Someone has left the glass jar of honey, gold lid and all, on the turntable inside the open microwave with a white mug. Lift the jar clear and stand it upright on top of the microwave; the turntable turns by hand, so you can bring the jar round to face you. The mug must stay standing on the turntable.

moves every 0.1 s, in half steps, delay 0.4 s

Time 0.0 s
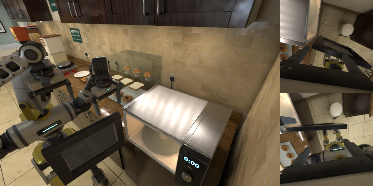C532 R411578357500600500435500424110e353558333 L458597372500600500435500424110e439567437

hold
R500496500 L500496500
R500484500e500484500 L500484500e500484500
R500468500e500466500 L500468500e500466500
R500454500e501456502 L500454500e499456498
R500446500e498454515 L500448500e499456496
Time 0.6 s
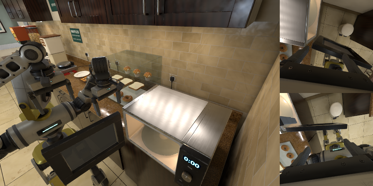C532 R411578357500600500435500424110e353558333 L459597372500600500435500424110e439567437

R500450500e496454517 L500450500e500456497
R500456500e498456504 L500456500e500458500
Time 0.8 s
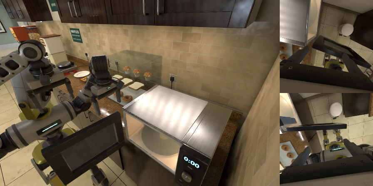C532 R411576357500600500435500424110e353557333 L459595372500600500435500424110e439566437

R500460500e500458497 L500460500e500458500
R500458500e498456504 L500458500e500458500
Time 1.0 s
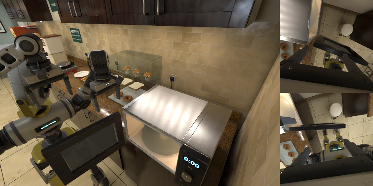C532 R411570356500600500435500424110e353553333 L459589372500600500435500424110e439561437

R500458500e498458501 L500458500e500458500
R501460502e504460489 L500460500e501458502
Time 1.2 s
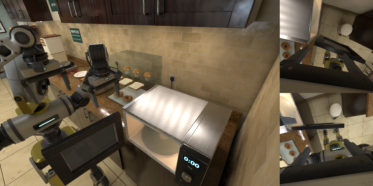C532 R411565357500600500435500424110e353548335 L459584372500600500435500424110e439556437

R500470500e502460477 L500470500e502458506
Re498474486 L500486500e501476504
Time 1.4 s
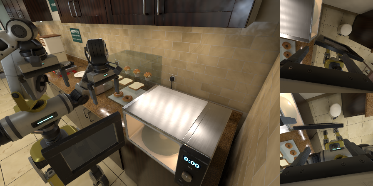C532 R411561356500600500435500424110e353543335 L459580372500600500435500424110e439552437

R500496500
hold
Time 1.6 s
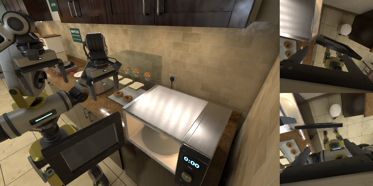C532 R411556357500600500435500424110e353539335 L458575372500600500435500424110e439547437

hold
hold
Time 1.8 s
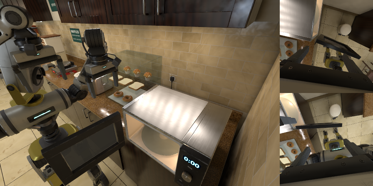C532 R411553357500600500435500424110e353534333 L459572372500600500435500424110e439543437

R505506464 L502488490490510506460e520514501
R508512430 L503478482478522511460e540530503
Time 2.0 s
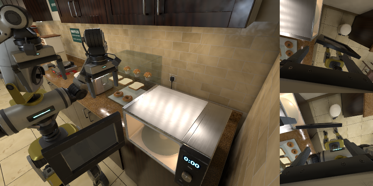C532 R411553357500600500435500424110e353533332 L458572372500600500435500424110e439542437

R492520409 L507470475469530516460e544538504
R467526410 L507462475465534517460e535532501
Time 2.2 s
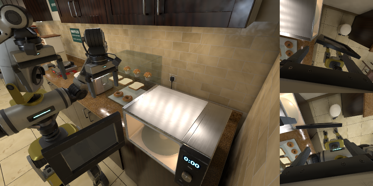C532 R411553357500600500435500424110e353534333 L459572372500600500435500424110e439542437

R444526414 L500452476459540520460e528526502
R433526417 L495446476454542524466e526524499
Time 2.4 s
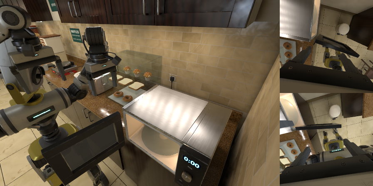C532 R412554352500600500435500424110e353534331 L458570371497600495431494428080e441543437

R431528417 L490442479451542526500e524524497
R432528419 L484438482451540529500e522526494
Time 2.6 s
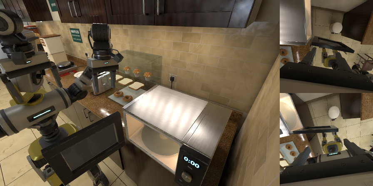C532 R411557342500600500435500424110e350534325 L460567368489598484424482437049e445547438

R432526424 L475432490450538531500
R436524429 L469426498449536533500e531536489
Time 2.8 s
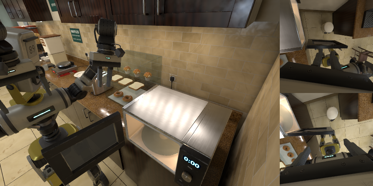C532 R404559333500600500435501424110e343534317 L459562366479593471418467454011e449550438

R446522441 L471424506451534535500e538548483
R459516453 L475424514451534535500e540554479
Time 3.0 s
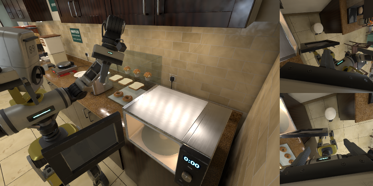C532 R399562327501600500435501424110e334535309 L459557364468587462416455468000e451552437

R476508473 L481424524451536535500e538554470
L485426532449536533500e534554463
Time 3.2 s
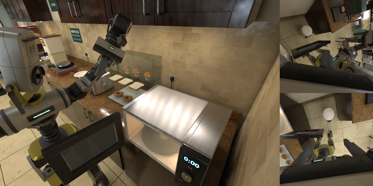C532 R389566317501600500435501424110e326538303 L455548363449571451421440495000e454555437

L493430538449536533500e529554457
R501500502 L501434544451536535500e525552452
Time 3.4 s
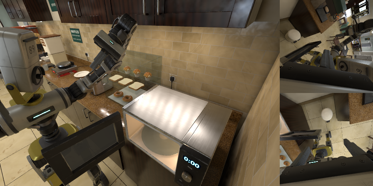C532 R384568311501600501435501424110e320541298 L452540364434554447430431516000e457560435

L508440549451536535500e521550445
L516446552451536535500e514550440
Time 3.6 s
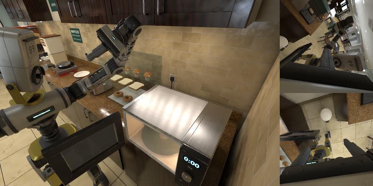C532 R382568308501600500435501424110e317542296 L450532366422536449442428538000e461565432

L526454557451536535500e508546432
L533462559449536533500e498542428
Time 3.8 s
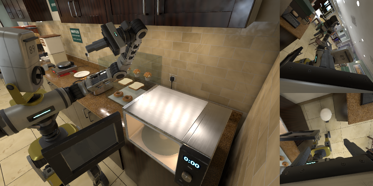C532 R382568308500600500435500424110e317543296 L450525371412516455457430558000e464571428

L540474558451536535500e494536423
L547482557451536535500e487530427
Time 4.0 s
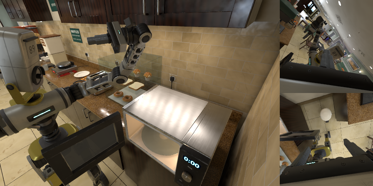C532 R382569308500600500435500424110e317542296 L451519376406498465474438574000e467576422

L556492555449536536500e479520421
L560502554449536536500e473514423
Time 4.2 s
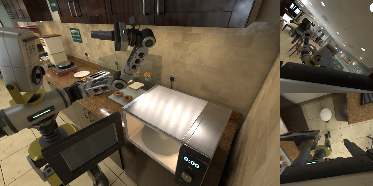C532 R382569308500600500435500424110e317542296 L454514382404480480492450586000e468581415

L565514547452536536500e468508427
L569524543453536538500e465506432
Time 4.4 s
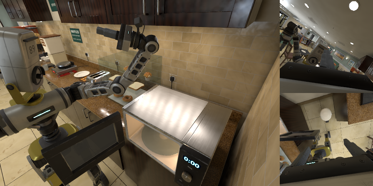C532 R382569308500600500435500424110e317542296 L459512388406466497509466594000e467585407

L573538535453538538500e461498433
L575550528453538538500e459490438
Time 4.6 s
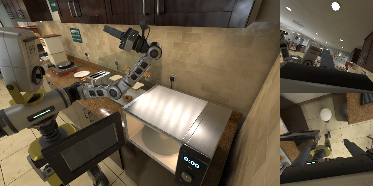C532 R382568309500600500435500424110e317542296 L465511393412455516524487596000e465587399

L574562515453538538500e457486445
L575572507453538538500e461486455
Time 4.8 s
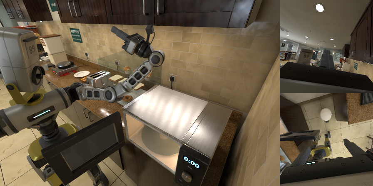C532 R382569308500600500435500424110e317542296 L472513398422448535537507593000e462588392

L574582494453538538500e463480463
L571588484455538537500e467474471
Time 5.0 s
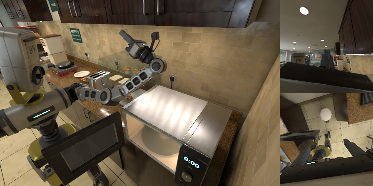C532 R382569308500600500435500424110e317543296 L480518401436445554547528584000e458589385

L563594469454538535500e469474479
L555600457454538535500e474478483
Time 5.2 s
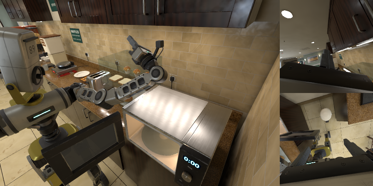C532 R382569308500600500435500424110e317543296 L488525403452448571552548571000e453587379

L542606442452540534500e473486478
L529610430451538529500e470494481
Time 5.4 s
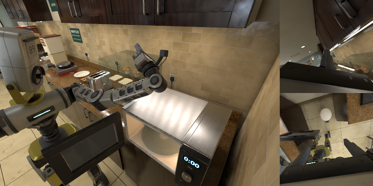C532 R382568308500600500435500424110e317542296 L496534401470455584553566554000e449586375

L513614420453536522500
L501616419455532512500
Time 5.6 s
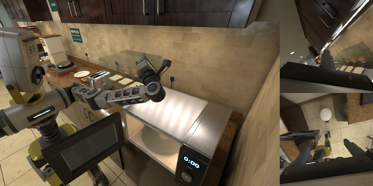C532 R382568308500600500435500424110e317542296 L502544398487467594549580535000e446583372

L496618419457528506500
L494618420457524500500
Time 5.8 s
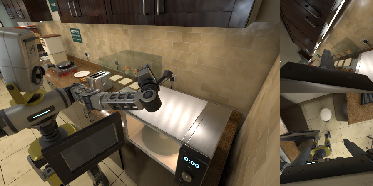C532 R382569308500600500435500424110e317543296 L506555391504483598543589514000e443582370

L498622422458522497500
L501622425458518494500e484510488
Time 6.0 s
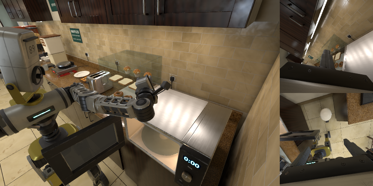C532 R382568308500600500435500424110e317542296 L507568382517500598536593493000e440581368

L508622430458516491500e493504495
L514620437458514491500e496504498
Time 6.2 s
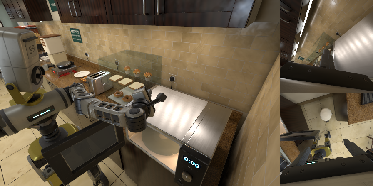C532 R382569308500600500435500424110e317542296 L507580374527516595534591476000e435583364

L520616450461512489500e496506495
L527612464464510489500e497506497
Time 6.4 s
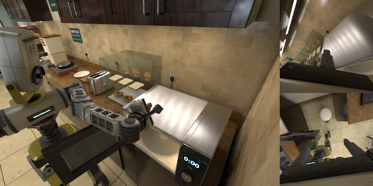C532 R382569308500600500435500424110e317542296 L506593365534529589532585459000e432584362

L535608480465510488500e498506494
L544604496467508486500e500506497
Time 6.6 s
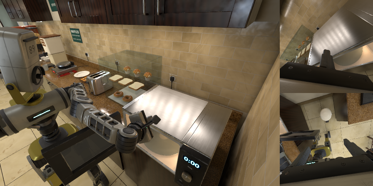C532 R382569308500600500435500424110e317542296 L507606358540541582532577445000e432585361

L546604507467508486500e499504498
L547602515467510486500e502502499
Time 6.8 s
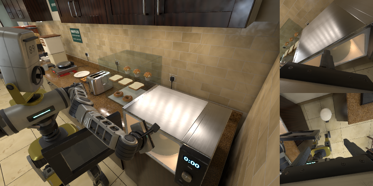C532 R382568308500600500435500424110e317542296 L509618353545550574533568434000e431586361

L544596520468510488500e500504500
L542588527470510489500e500514497
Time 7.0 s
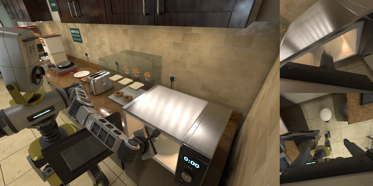C532 R382569308500600500435500424110e317542296 L514630352550557566534557425000e431587361

L544584533470510489500e510516502
L547578533468510491500
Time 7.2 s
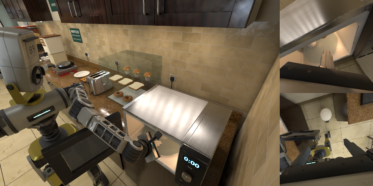C532 R382569308500600500435500424110e317542296 L518641353554562557534546418000e431588361

L545568530471508494500
L539554527473508494500
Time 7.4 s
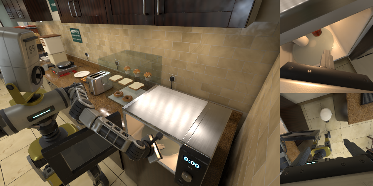C532 R382568308500600500435500424110e317542296 L523651355559565548533535412000e432588361

L528540520480506496500
L520528514487504498500
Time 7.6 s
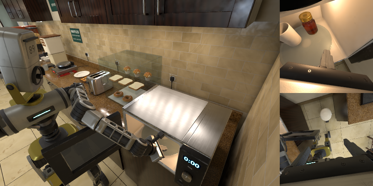C532 R382569308500600500435500424110e317543296 L528660358562568539531524408000e432590361

L511514506493502498500
hold
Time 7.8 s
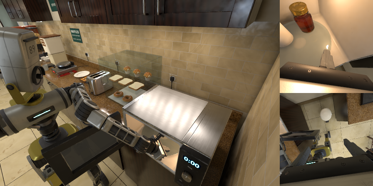C532 R382568308500600500435500424110e317542296 L532667361565570530529513405000e436592363

hold
hold
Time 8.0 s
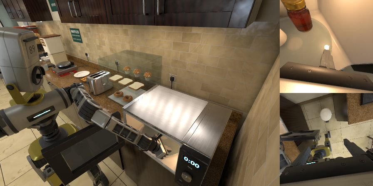C532 R382568308500600500435500424110e317542296 L535671363566571524527507404000e439593364

hold
L500500500
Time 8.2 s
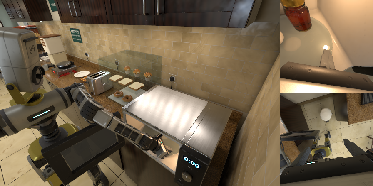C532 R382568308500600500435500424110e317542296 L536672364567571522527505404000e440593365

L500504500499500498500
L500508500497500497500
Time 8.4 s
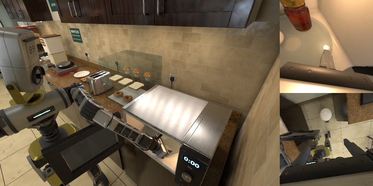C532 R382568308500600500435500424110e317542296 L536672364567571522527505404000e440593365

L501512502497502497500
L501512502496502498500
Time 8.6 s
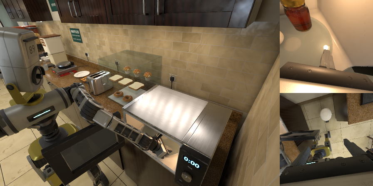C532 R382569308500600500435500424110e317542296 L536672364567571522527505404000e440593365

L500510500495500497500
L498510501
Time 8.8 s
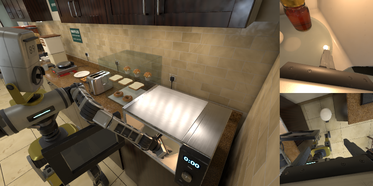C532 R382569308500600500435500424110e317542296 L536672364567571521527504404000e440593365

L498514501497500497500
L500500500501500502500
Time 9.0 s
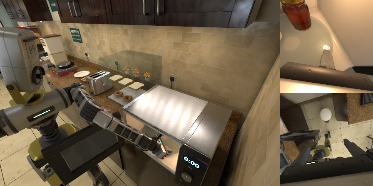C532 R382569308500600500435500424110e317542296 L536674364568570520526503403000e440594365

hold
hold
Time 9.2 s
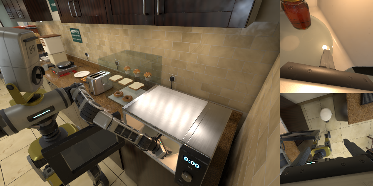C532 R382568309500600500435500424110e317542296 L536674364569570519526500404000e440595365

hold
hold
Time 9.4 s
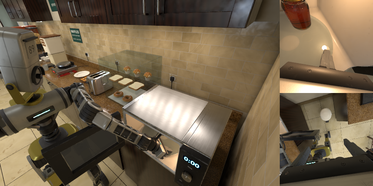C532 R382568308500600500435500424110e317542296 L536674364570569518526499403000e439596364

hold
L489502499498496501500
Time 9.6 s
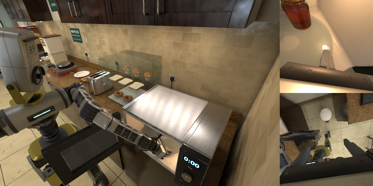C532 R382569308500600500435500424110e317543296 L536674364569570519526501403000e439595364

L476504500497492503500
L456506501495486507500
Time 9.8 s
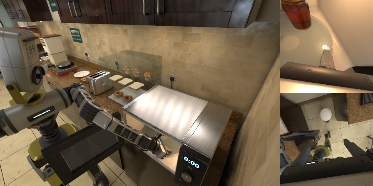C532 R382569308500600500435500424110e317543296 L536674364569570519526501403000e439595364

L441506506495482512500
L431506515494476518500
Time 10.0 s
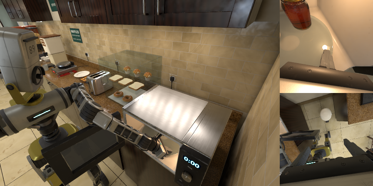C532 R382568308500600500435500424110e317542296 L536674364569570519526501404000e440595364

L426506525494472521500
L427506535497470524500
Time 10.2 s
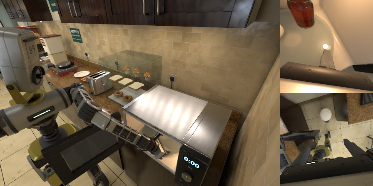C532 R382568308500600500435500424110e317542296 L533674364567571521530500405000e438594364

L430506542501470523500
L435504554506470519500
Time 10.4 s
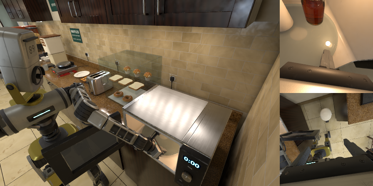C532 R382568308500600500435500424110e317542296 L526674365562574524537499407000e435591362

L440504562506468516500
L450504567508470512500
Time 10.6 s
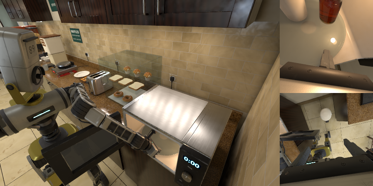C532 R382569308500600500435500424110e317542296 L519674368554579529546501411000e434587362

L461504565507474508500
L476504555507482505500
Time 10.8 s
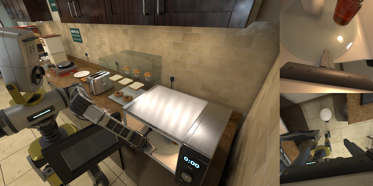C532 R382569308500600500435500424110e317542296 L512674373544583535555505417000e433584362

L490502538507488502500
L509488511514492504500
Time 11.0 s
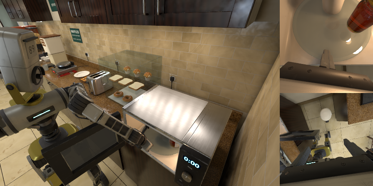C532 R382569308500600500435500424110e317542296 L505674379535584541564510424000e432581363

L522476492519496507500
L518480487515498505500
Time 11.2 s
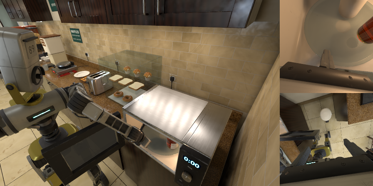C532 R382568308500600500435500424110e317542296 L502674384531584545569513428000e431580363

hold
hold
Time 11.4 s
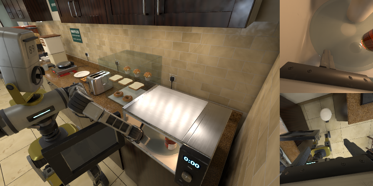C532 R382569308500600500435500424110e317542296 L501674389527583549572516433000e432580363

hold
L516494488499504493540
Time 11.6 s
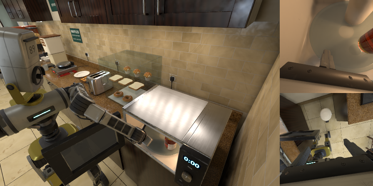C532 R382569308500600500435500424110e317543296 L503671387524580555572523435000e433583363

L532486475499510487540
L544484465500514484540
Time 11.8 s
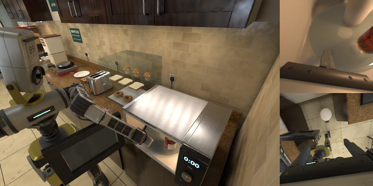C532 R382569308500600500435500424110e317542296 L504671387524579557572524435000e433584363

L551486458500516482540
L558488454497518479540
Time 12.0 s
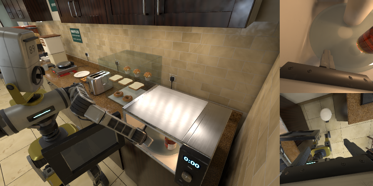C532 R382568308500600500435500424110e317542296 L504671387524579556572524435000e433584363

L559488452497520479514
L551490455499518480500
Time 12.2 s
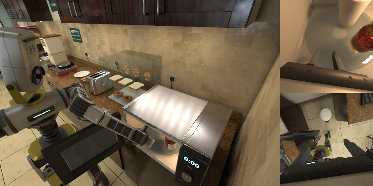C532 R382568308500600500435500424110e317542296 L508669384531578555571520432049e432585362

L542492460498516483500
L532494470497514487500
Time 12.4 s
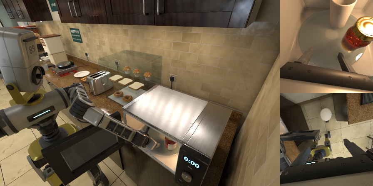C532 R382568308500600500435500424110e317542296 L513668379540575553568515428089e432587361

L523494477496510490500
L511496488
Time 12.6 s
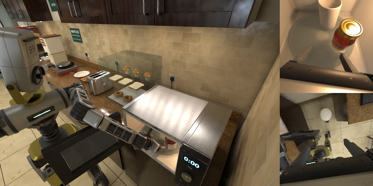C532 R382568308500600500435500424110e317542296 L520666374549572549563509423092e432589361

hold
L500500500
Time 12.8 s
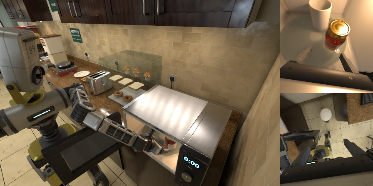C532 R382569308500600500435500424110e317542296 L524666370556570545559505420092e432592360

hold
L504500502500502500500
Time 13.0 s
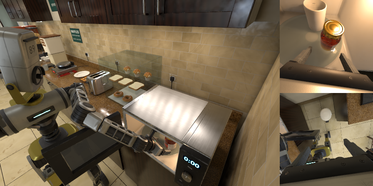C532 R382568308500600500435500424110e317542296 L526665368559568543557502418092e432593360

L520498514503506495500
L535498528506510489500
L544500536507516486500
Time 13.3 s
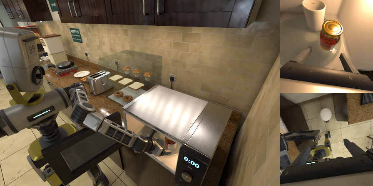C532 R382568308500600500435500424110e317542296 L526665368559568543557502418092e432593360

L546504532505522485500
L542506527504524489500
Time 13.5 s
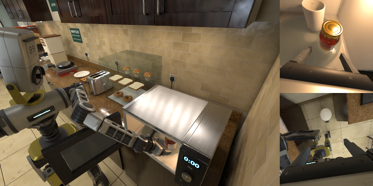C532 R382569308500600500435500424110e317542296 L527665368560568542556502417092e432593360

L535508519503522495500
L529504512502518496500
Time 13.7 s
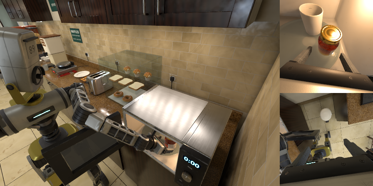C532 R382569308500600500435500424110e317542296 L531665371565564541553501415092e433594360

L519506507500512497500
hold
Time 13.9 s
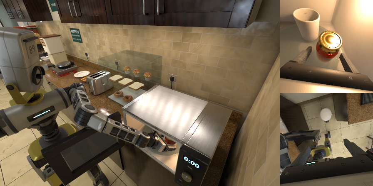C532 R382568308500600500435500424110e317542296 L535665374570561538547501412092e434596361

L503500500500502500500
hold
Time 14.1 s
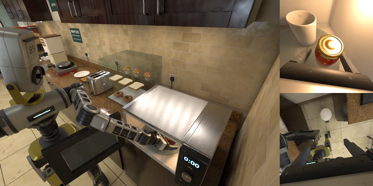C532 R382568308500600500435500424110e317542296 L540666376575558531538501407092e436597362

hold
L498500501500500500460
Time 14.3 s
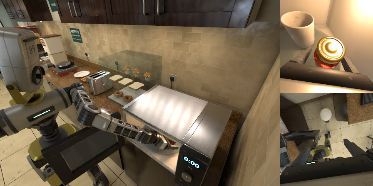C532 R382568308500600500435500424110e317542296 L541667377577558528535500406092e437598362

L500500500500500500460
L499500498500500500460
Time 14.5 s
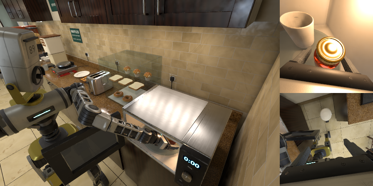C532 R382569308500600500435500424110e317542296 L541666377577558528534500406092e437598363

L500500500500500500490
L500500500500500500490
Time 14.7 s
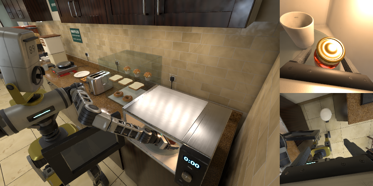C532 R382568308500600500435500424110e317542296 L541666377577558528534500406091e437598363

L500500500500500500490
hold
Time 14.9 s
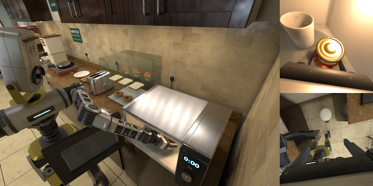C532 R382569308500600500435500424110e317542296 L541666377577558528534501406068e437598363

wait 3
L495496497499496498500
L489490491499490498500
L483476478499484498500
L481462463499480498500
L481450448499478498500
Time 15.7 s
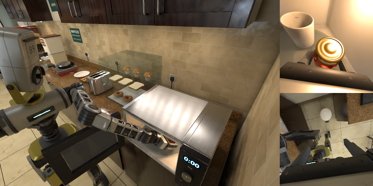C532 R382569308500600500435500424110e317542296 L541666377577558529534501406069e437598363

L481446442500480500500
L480446443500482500500
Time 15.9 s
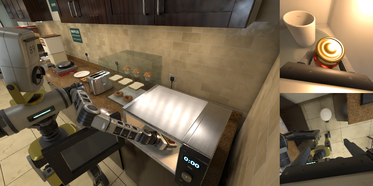C532 R382569308500600500435500424110e317543296 L540666376575558532539500408069e436598362

L477452449500484500500
L472460453500486500500
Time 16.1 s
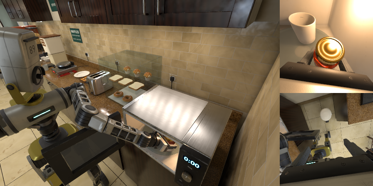C532 R382568308500600500435500424110e317542296 L537662372573558537546500411069e434597361

L468464451500488500500
L466468445500490500500
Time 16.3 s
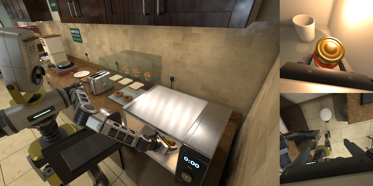C532 R382569308500600500435500424110e317542296 L536656365570558543552500415069e434596361

L464468444500492500500
L460466448500492500500
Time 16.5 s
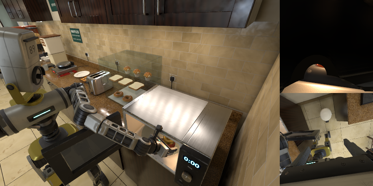C532 R382569308500600500435500424110e317542296 L533652360567558547557500418069e433596361

L460460450499494498500e500494497
L465450459500494497500e501486502
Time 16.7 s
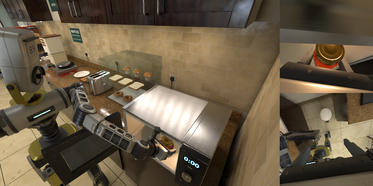C532 R382569308500600500435500424110e317542296 L529648355565558549561500421069e433595360

L472436471502494499500
L480422486500492500500
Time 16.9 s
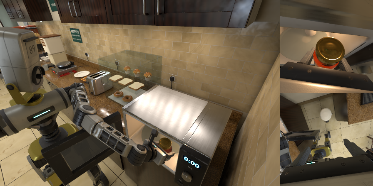C532 R382569308500600500435500424110e317542296 L525645349563558551563500422069e433596360

L482412497500490500500
L482406510500490500500
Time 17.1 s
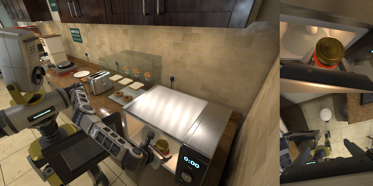C532 R382569308500600500435500424110e317543296 L521641343562558552565499424069e432596360

L480404517500488500500
L479406521500486500500
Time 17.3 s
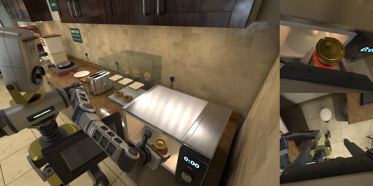C532 R382568308500600500435500424110e317542296 L518634341561558554567500425069e433594360

L480412526500486500500
L491426542500486500500
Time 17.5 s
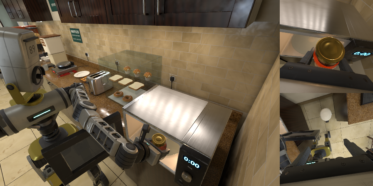C532 R382569308500600500435500424110e317542296 L517625341559558557570500428069e433591361

L503440561502484499500
L518456582502482499500
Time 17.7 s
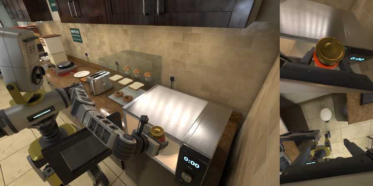C532 R382569308500600500435500424110e317542296 L514615343556558559573500431069e433587362

L528470593500480500500
L533486599500478500500e518476524
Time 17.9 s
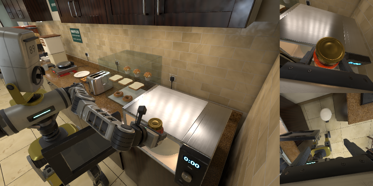C532 R382569308500600500435500424110e317542296 L513606346553558562576500435069e433583363

L529500594500480500500e518480521
L523514581500482500500e513490518
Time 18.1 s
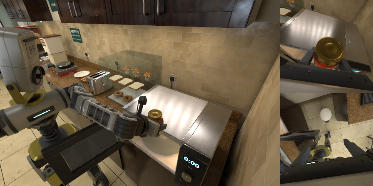C532 R382569308500600500435500424110e317542296 L514600353549558565580500440069e433579364

L515524563500486500500
L508530543502490499500
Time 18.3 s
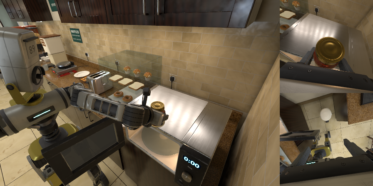C532 R382569308500600500435500424110e317542296 L517598364544558569584500446069e433575366

L503528524502492499500
L499514508
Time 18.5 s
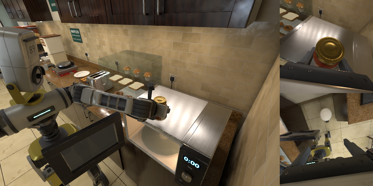C532 R382569308500600500435500424110e317542296 L520599374539558572588500453069e436573368

hold
hold
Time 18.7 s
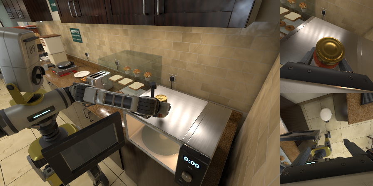C532 R382569308500600500435500424110e317543296 L522601379536558573590500456069e437573369

hold
hold
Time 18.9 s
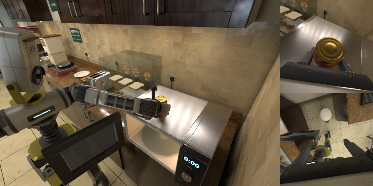C532 R382569308500600500435500424110e317543296 L522605382533558575591500459069e437574369

hold
hold
L497496500
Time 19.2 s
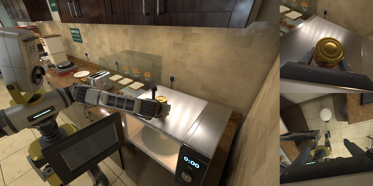C532 R382569308500600500435500424110e317542296 L522605382533558575591500459069e438574369

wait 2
L499496498
L499500498
L499504498
L499508498
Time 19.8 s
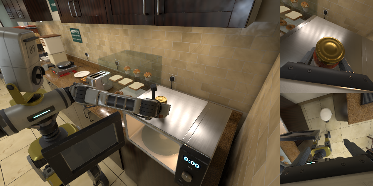C532 R382569308500600500435500424110e317542296 L522605382533558575591500459069e437574369

L497508500
L497510500
L497510500
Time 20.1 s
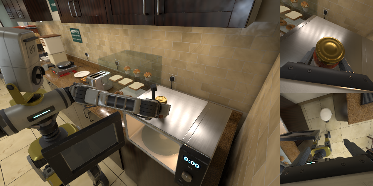C532 R382569308500600500435500424110e317542296 L522605382533558575591500459069e437574369

L500498500
L500498500
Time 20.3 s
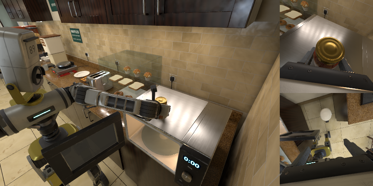C532 R382569308500600500435500424110e317542296 L522607382534558574591500459069e437575369

hold
hold
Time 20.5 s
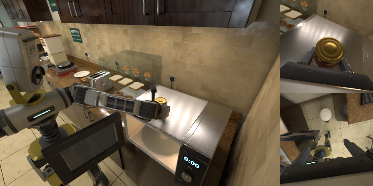C532 R382568308500600500435500424110e317542296 L522607382534557575591499459069e437575368

hold
hold
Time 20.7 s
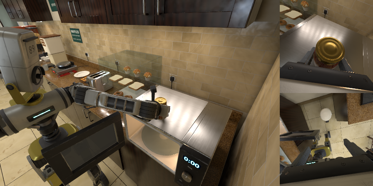C532 R382569308500600500435500424110e317542296 L522607382533558575591500459068e437575368

L500500500500500500523
hold
hold
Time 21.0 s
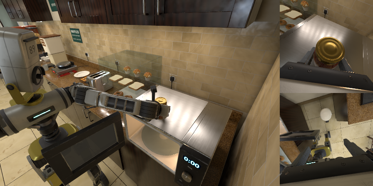C532 R382569308500600500435500424110e317543296 L522607382533558575591500459068e437575369

hold
L497500497
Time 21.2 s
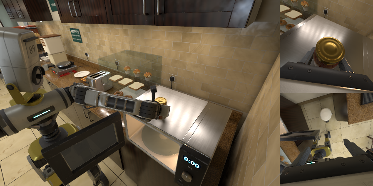C532 R382569308500600500435500424110e317543296 L522607382533558575591500459068e437575369

L493492482500502500500
L487482466502506499500
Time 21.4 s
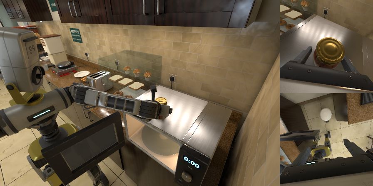C532 R382568308500600500435500424110e317542296 L522607382534558575591500459091e437575369

L478474453502508499500
L471470446503506497500
L469470443503506497500
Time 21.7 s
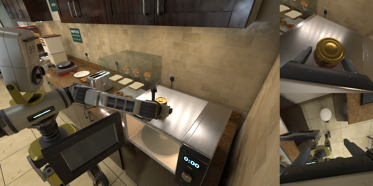C532 R382569308500600500435500424110e317542296 L522607382533558575591500459091e437575369

L471474446504506499500
L474480451504506499500
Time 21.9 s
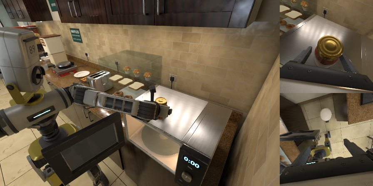C532 R382569308500600500435500424110e317542296 L521605378535557574591500458091e436575368

L478486463504504499500
L487492479
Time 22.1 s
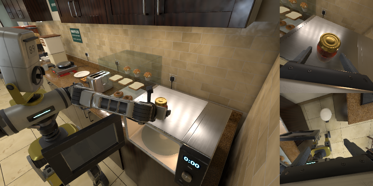C532 R382569308500600500435500424110e317542296 L518602373537556574589499455091e434575366

hold
hold
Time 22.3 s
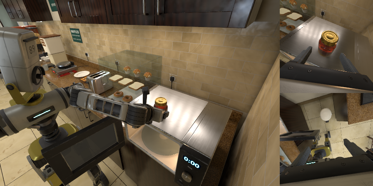C532 R382569308500600500435500424110e317542296 L514599367540555574588499453091e432575365

hold
hold
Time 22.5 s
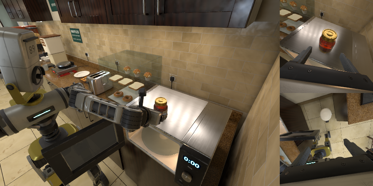C532 R382569308500600500435500424110e317542296 L512597362541554574587499452091e432576365

hold
L501502502
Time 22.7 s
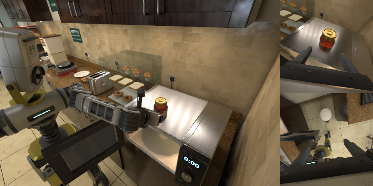C532 R382569308500600500435500424110e317542296 L511597361541553574587500451091e432576365

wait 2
L500504497500500500460
L499520487500502500460
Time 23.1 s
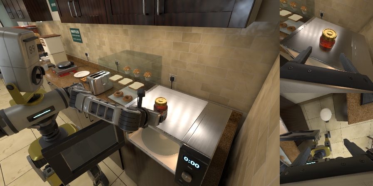C532 R382569308500600500435500424110e317542296 L511597362541553574587500452091e432576365

L497538476498502501460
L494558466497504503460
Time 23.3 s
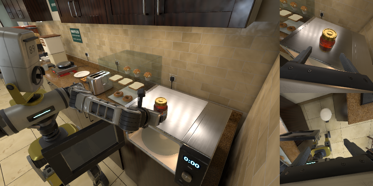C532 R382569308500600500435500424110e317542296 L512597362541553574588500452091e432577365

L494574463497504503460
L494582466497504503487
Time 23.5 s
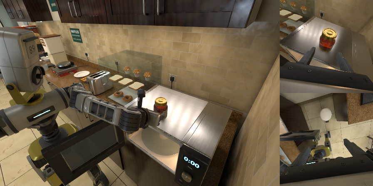C532 R382568308500600500435500424110e317542296 L512598361541553574587500452056e432577365

L498584473495504504500
L505584488495504504500
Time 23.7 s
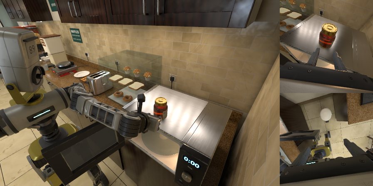C532 R382569308500600500435500424110e317542296 L511603358542554573587500451028e433579364

L511582504495502504500
L516580521495500507500e508516501
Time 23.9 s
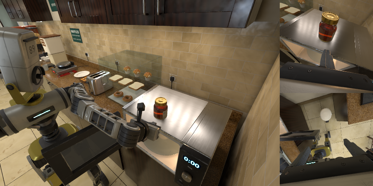C532 R382569308500600500435500424110e317542296 L511609355542555572586500450000e433583363

L519582531494498508500
L517582544494498508500
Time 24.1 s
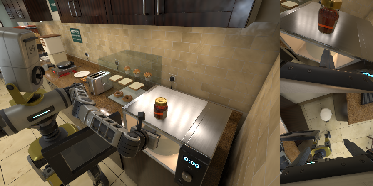C532 R382569308500600500435500424110e317542296 L510620352542557570585501448000e434587362

L512582550495498510500
L506574553494500511500
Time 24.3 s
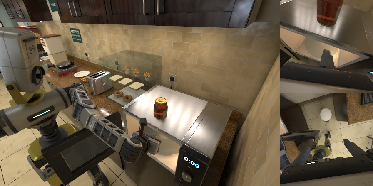C532 R382569308500600500435500424110e317542296 L512629353542559569585501448000e434591361

L500570555493500514500
L493564559495500515500
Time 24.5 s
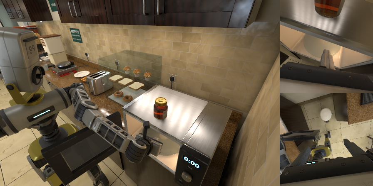C532 R382568308500600500435500424110e317542296 L514638357539561569586503448000e435592362

L486564560495500515500
L474562562494500518500
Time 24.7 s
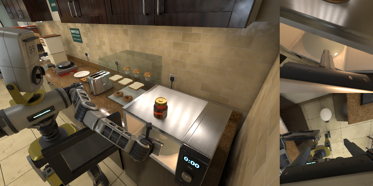C532 R382569308500600500435500424110e317542296 L515646362537564568586505449000e435593362

L463560564494500521500e500482503
L456550559494500518500e497476503
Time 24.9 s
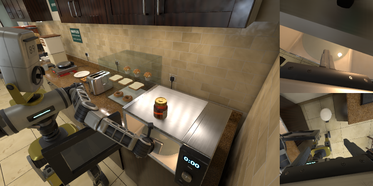C532 R382569308500600500435500424110e317542296 L515653368533567566585508449000e435593362

L454540551496502517500
L459526538496502514500
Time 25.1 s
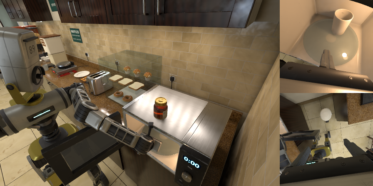C532 R382569308500600500435500424110e317542296 L513660375529570565585512449000e435593362

L468518528495502510500
L483520514489502502500
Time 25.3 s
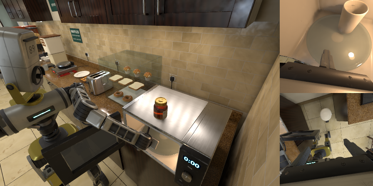C532 R382568308500600500435500424110e317542296 L509666382523574563584518448000e435591362

L493522504480502496500
L502514493482504494500
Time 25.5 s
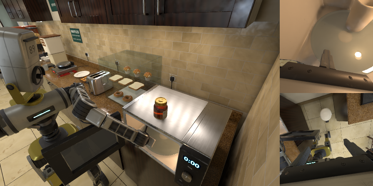C532 R382569308500600500435500424110e317543296 L504670387520576562582522447000e434589362

L507506481488508495500
L517504461489514496500
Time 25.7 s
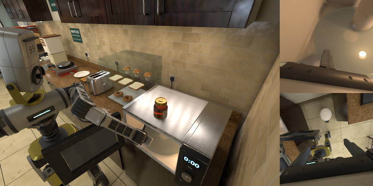C532 R382569308500600500435500424110e317542296 L501672390518578560581523446000e433587362

L526504448488522495500
L541506438488528492500
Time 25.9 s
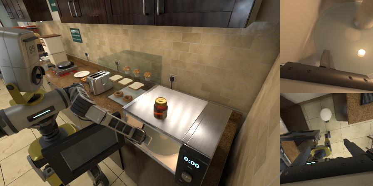C532 R382569308500600500435500424110e317542296 L501674390520582554581517444000e433585363

L553504433491532489500
L562504438495534485500
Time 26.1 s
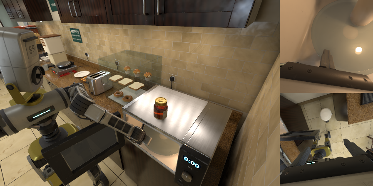C532 R382568309500600500435500424110e317542296 L502674387524583550579513440000e433583363

L570504447500536484500
L577504457501536483500
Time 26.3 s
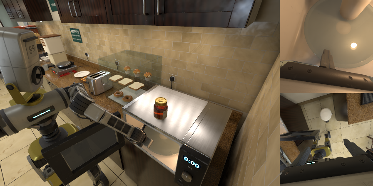C532 R382569308500600500435500424110e317542296 L504674383528585545576510435000e433582363

L580504467504534483500
L577502478505530485500
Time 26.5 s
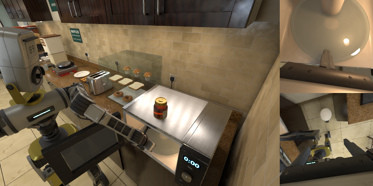C532 R382569308500600500435500424110e317542296 L511674374539584537566503425000e433583363

L567502489507526486500
L551504498504520489500
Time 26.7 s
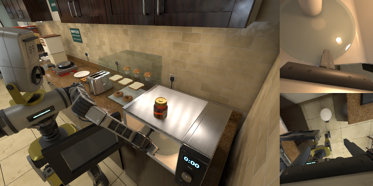C532 R382569308500600500435500424110e317542296 L518674369548582532555500417000e434586363

L533500501502514493500
L510488496507506496500
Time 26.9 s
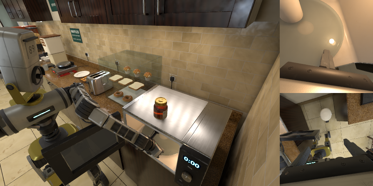C532 R382568308500600500435500424110e317542296 L527674366557578527545498411000e437589364

L496476490511502498500
L491478489
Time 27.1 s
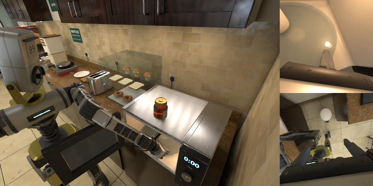C532 R382569308500600500435500424110e317542296 L533674365563575523537498407000e440593365

L496490495503500500500
hold
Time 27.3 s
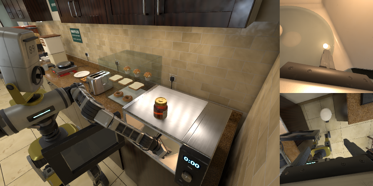C532 R382568308500600500435500424110e317542296 L536674365565573521533498406000e441594366

hold
L485496486500498506540
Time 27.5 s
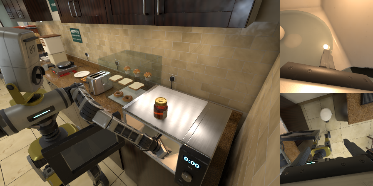C532 R382569308500600500435500424110e317542296 L535671363566572524533501405000e440594365

L469494471499498511540
L456490456498498515540
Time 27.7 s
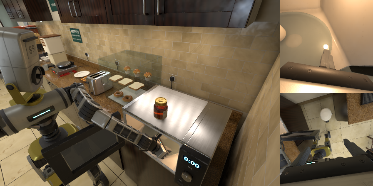C532 R382568308500600500435500424110e317542296 L534670363565572524533502405000e439593364

L448492452497496518540
L444490448496496520540
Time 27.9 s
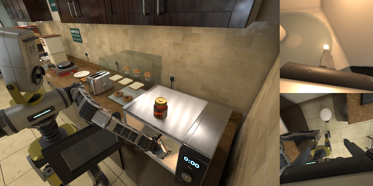C532 R382569308500600500435500424110e317542296 L534671363565572524533502406000e439593364

L443490449497496521540
L451490455497496518540
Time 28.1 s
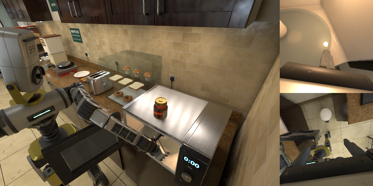C532 R382568308500600500435500424110e317542296 L530670359561575525534504406000e438592364

L460494466498498515540
L479496481497500508540
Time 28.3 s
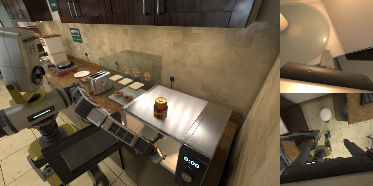C532 R382569308500600500435500424110e317542296 L525669354555580525535505406000e437589363

L492498494500500503516
hold
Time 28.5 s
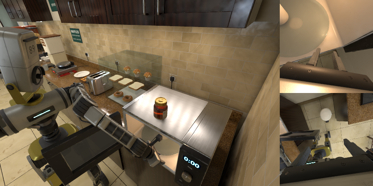C532 R382568308500600500435500424110e317542296 L519668349549584524536506407052e435587363

hold
hold
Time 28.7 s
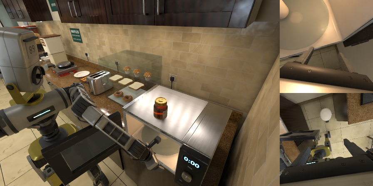C532 R382569308500600500435500424110e317542296 L515667345545586524536507407092e434586362

hold
hold
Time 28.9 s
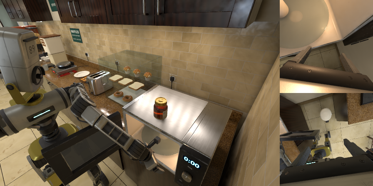C532 R382568308500600500435500424110e317542296 L514667345545586524536507407096e433586362

hold
hold
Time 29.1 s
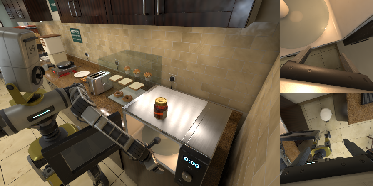C532 R382569308500600500435500424110e317542296 L514667345545586524536507407096e433586362

hold
hold
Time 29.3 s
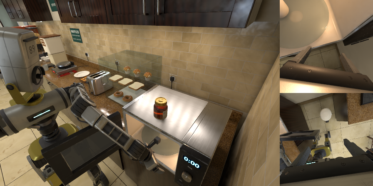C532 R382568308500600500435500424110e317542296 L514667345545586524536507407096e433586362

hold
hold
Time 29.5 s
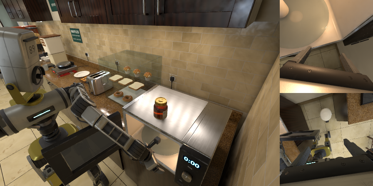C532 R382569308500600500435500424110e317542296 L515667345545586524536507407096e434586362

hold
hold
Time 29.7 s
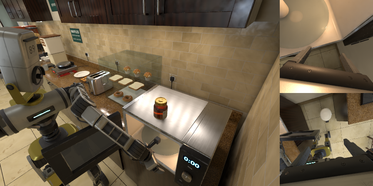C532 R382568308500600500435500424110e317542296 L515667345545586524536507407096e434586362

done
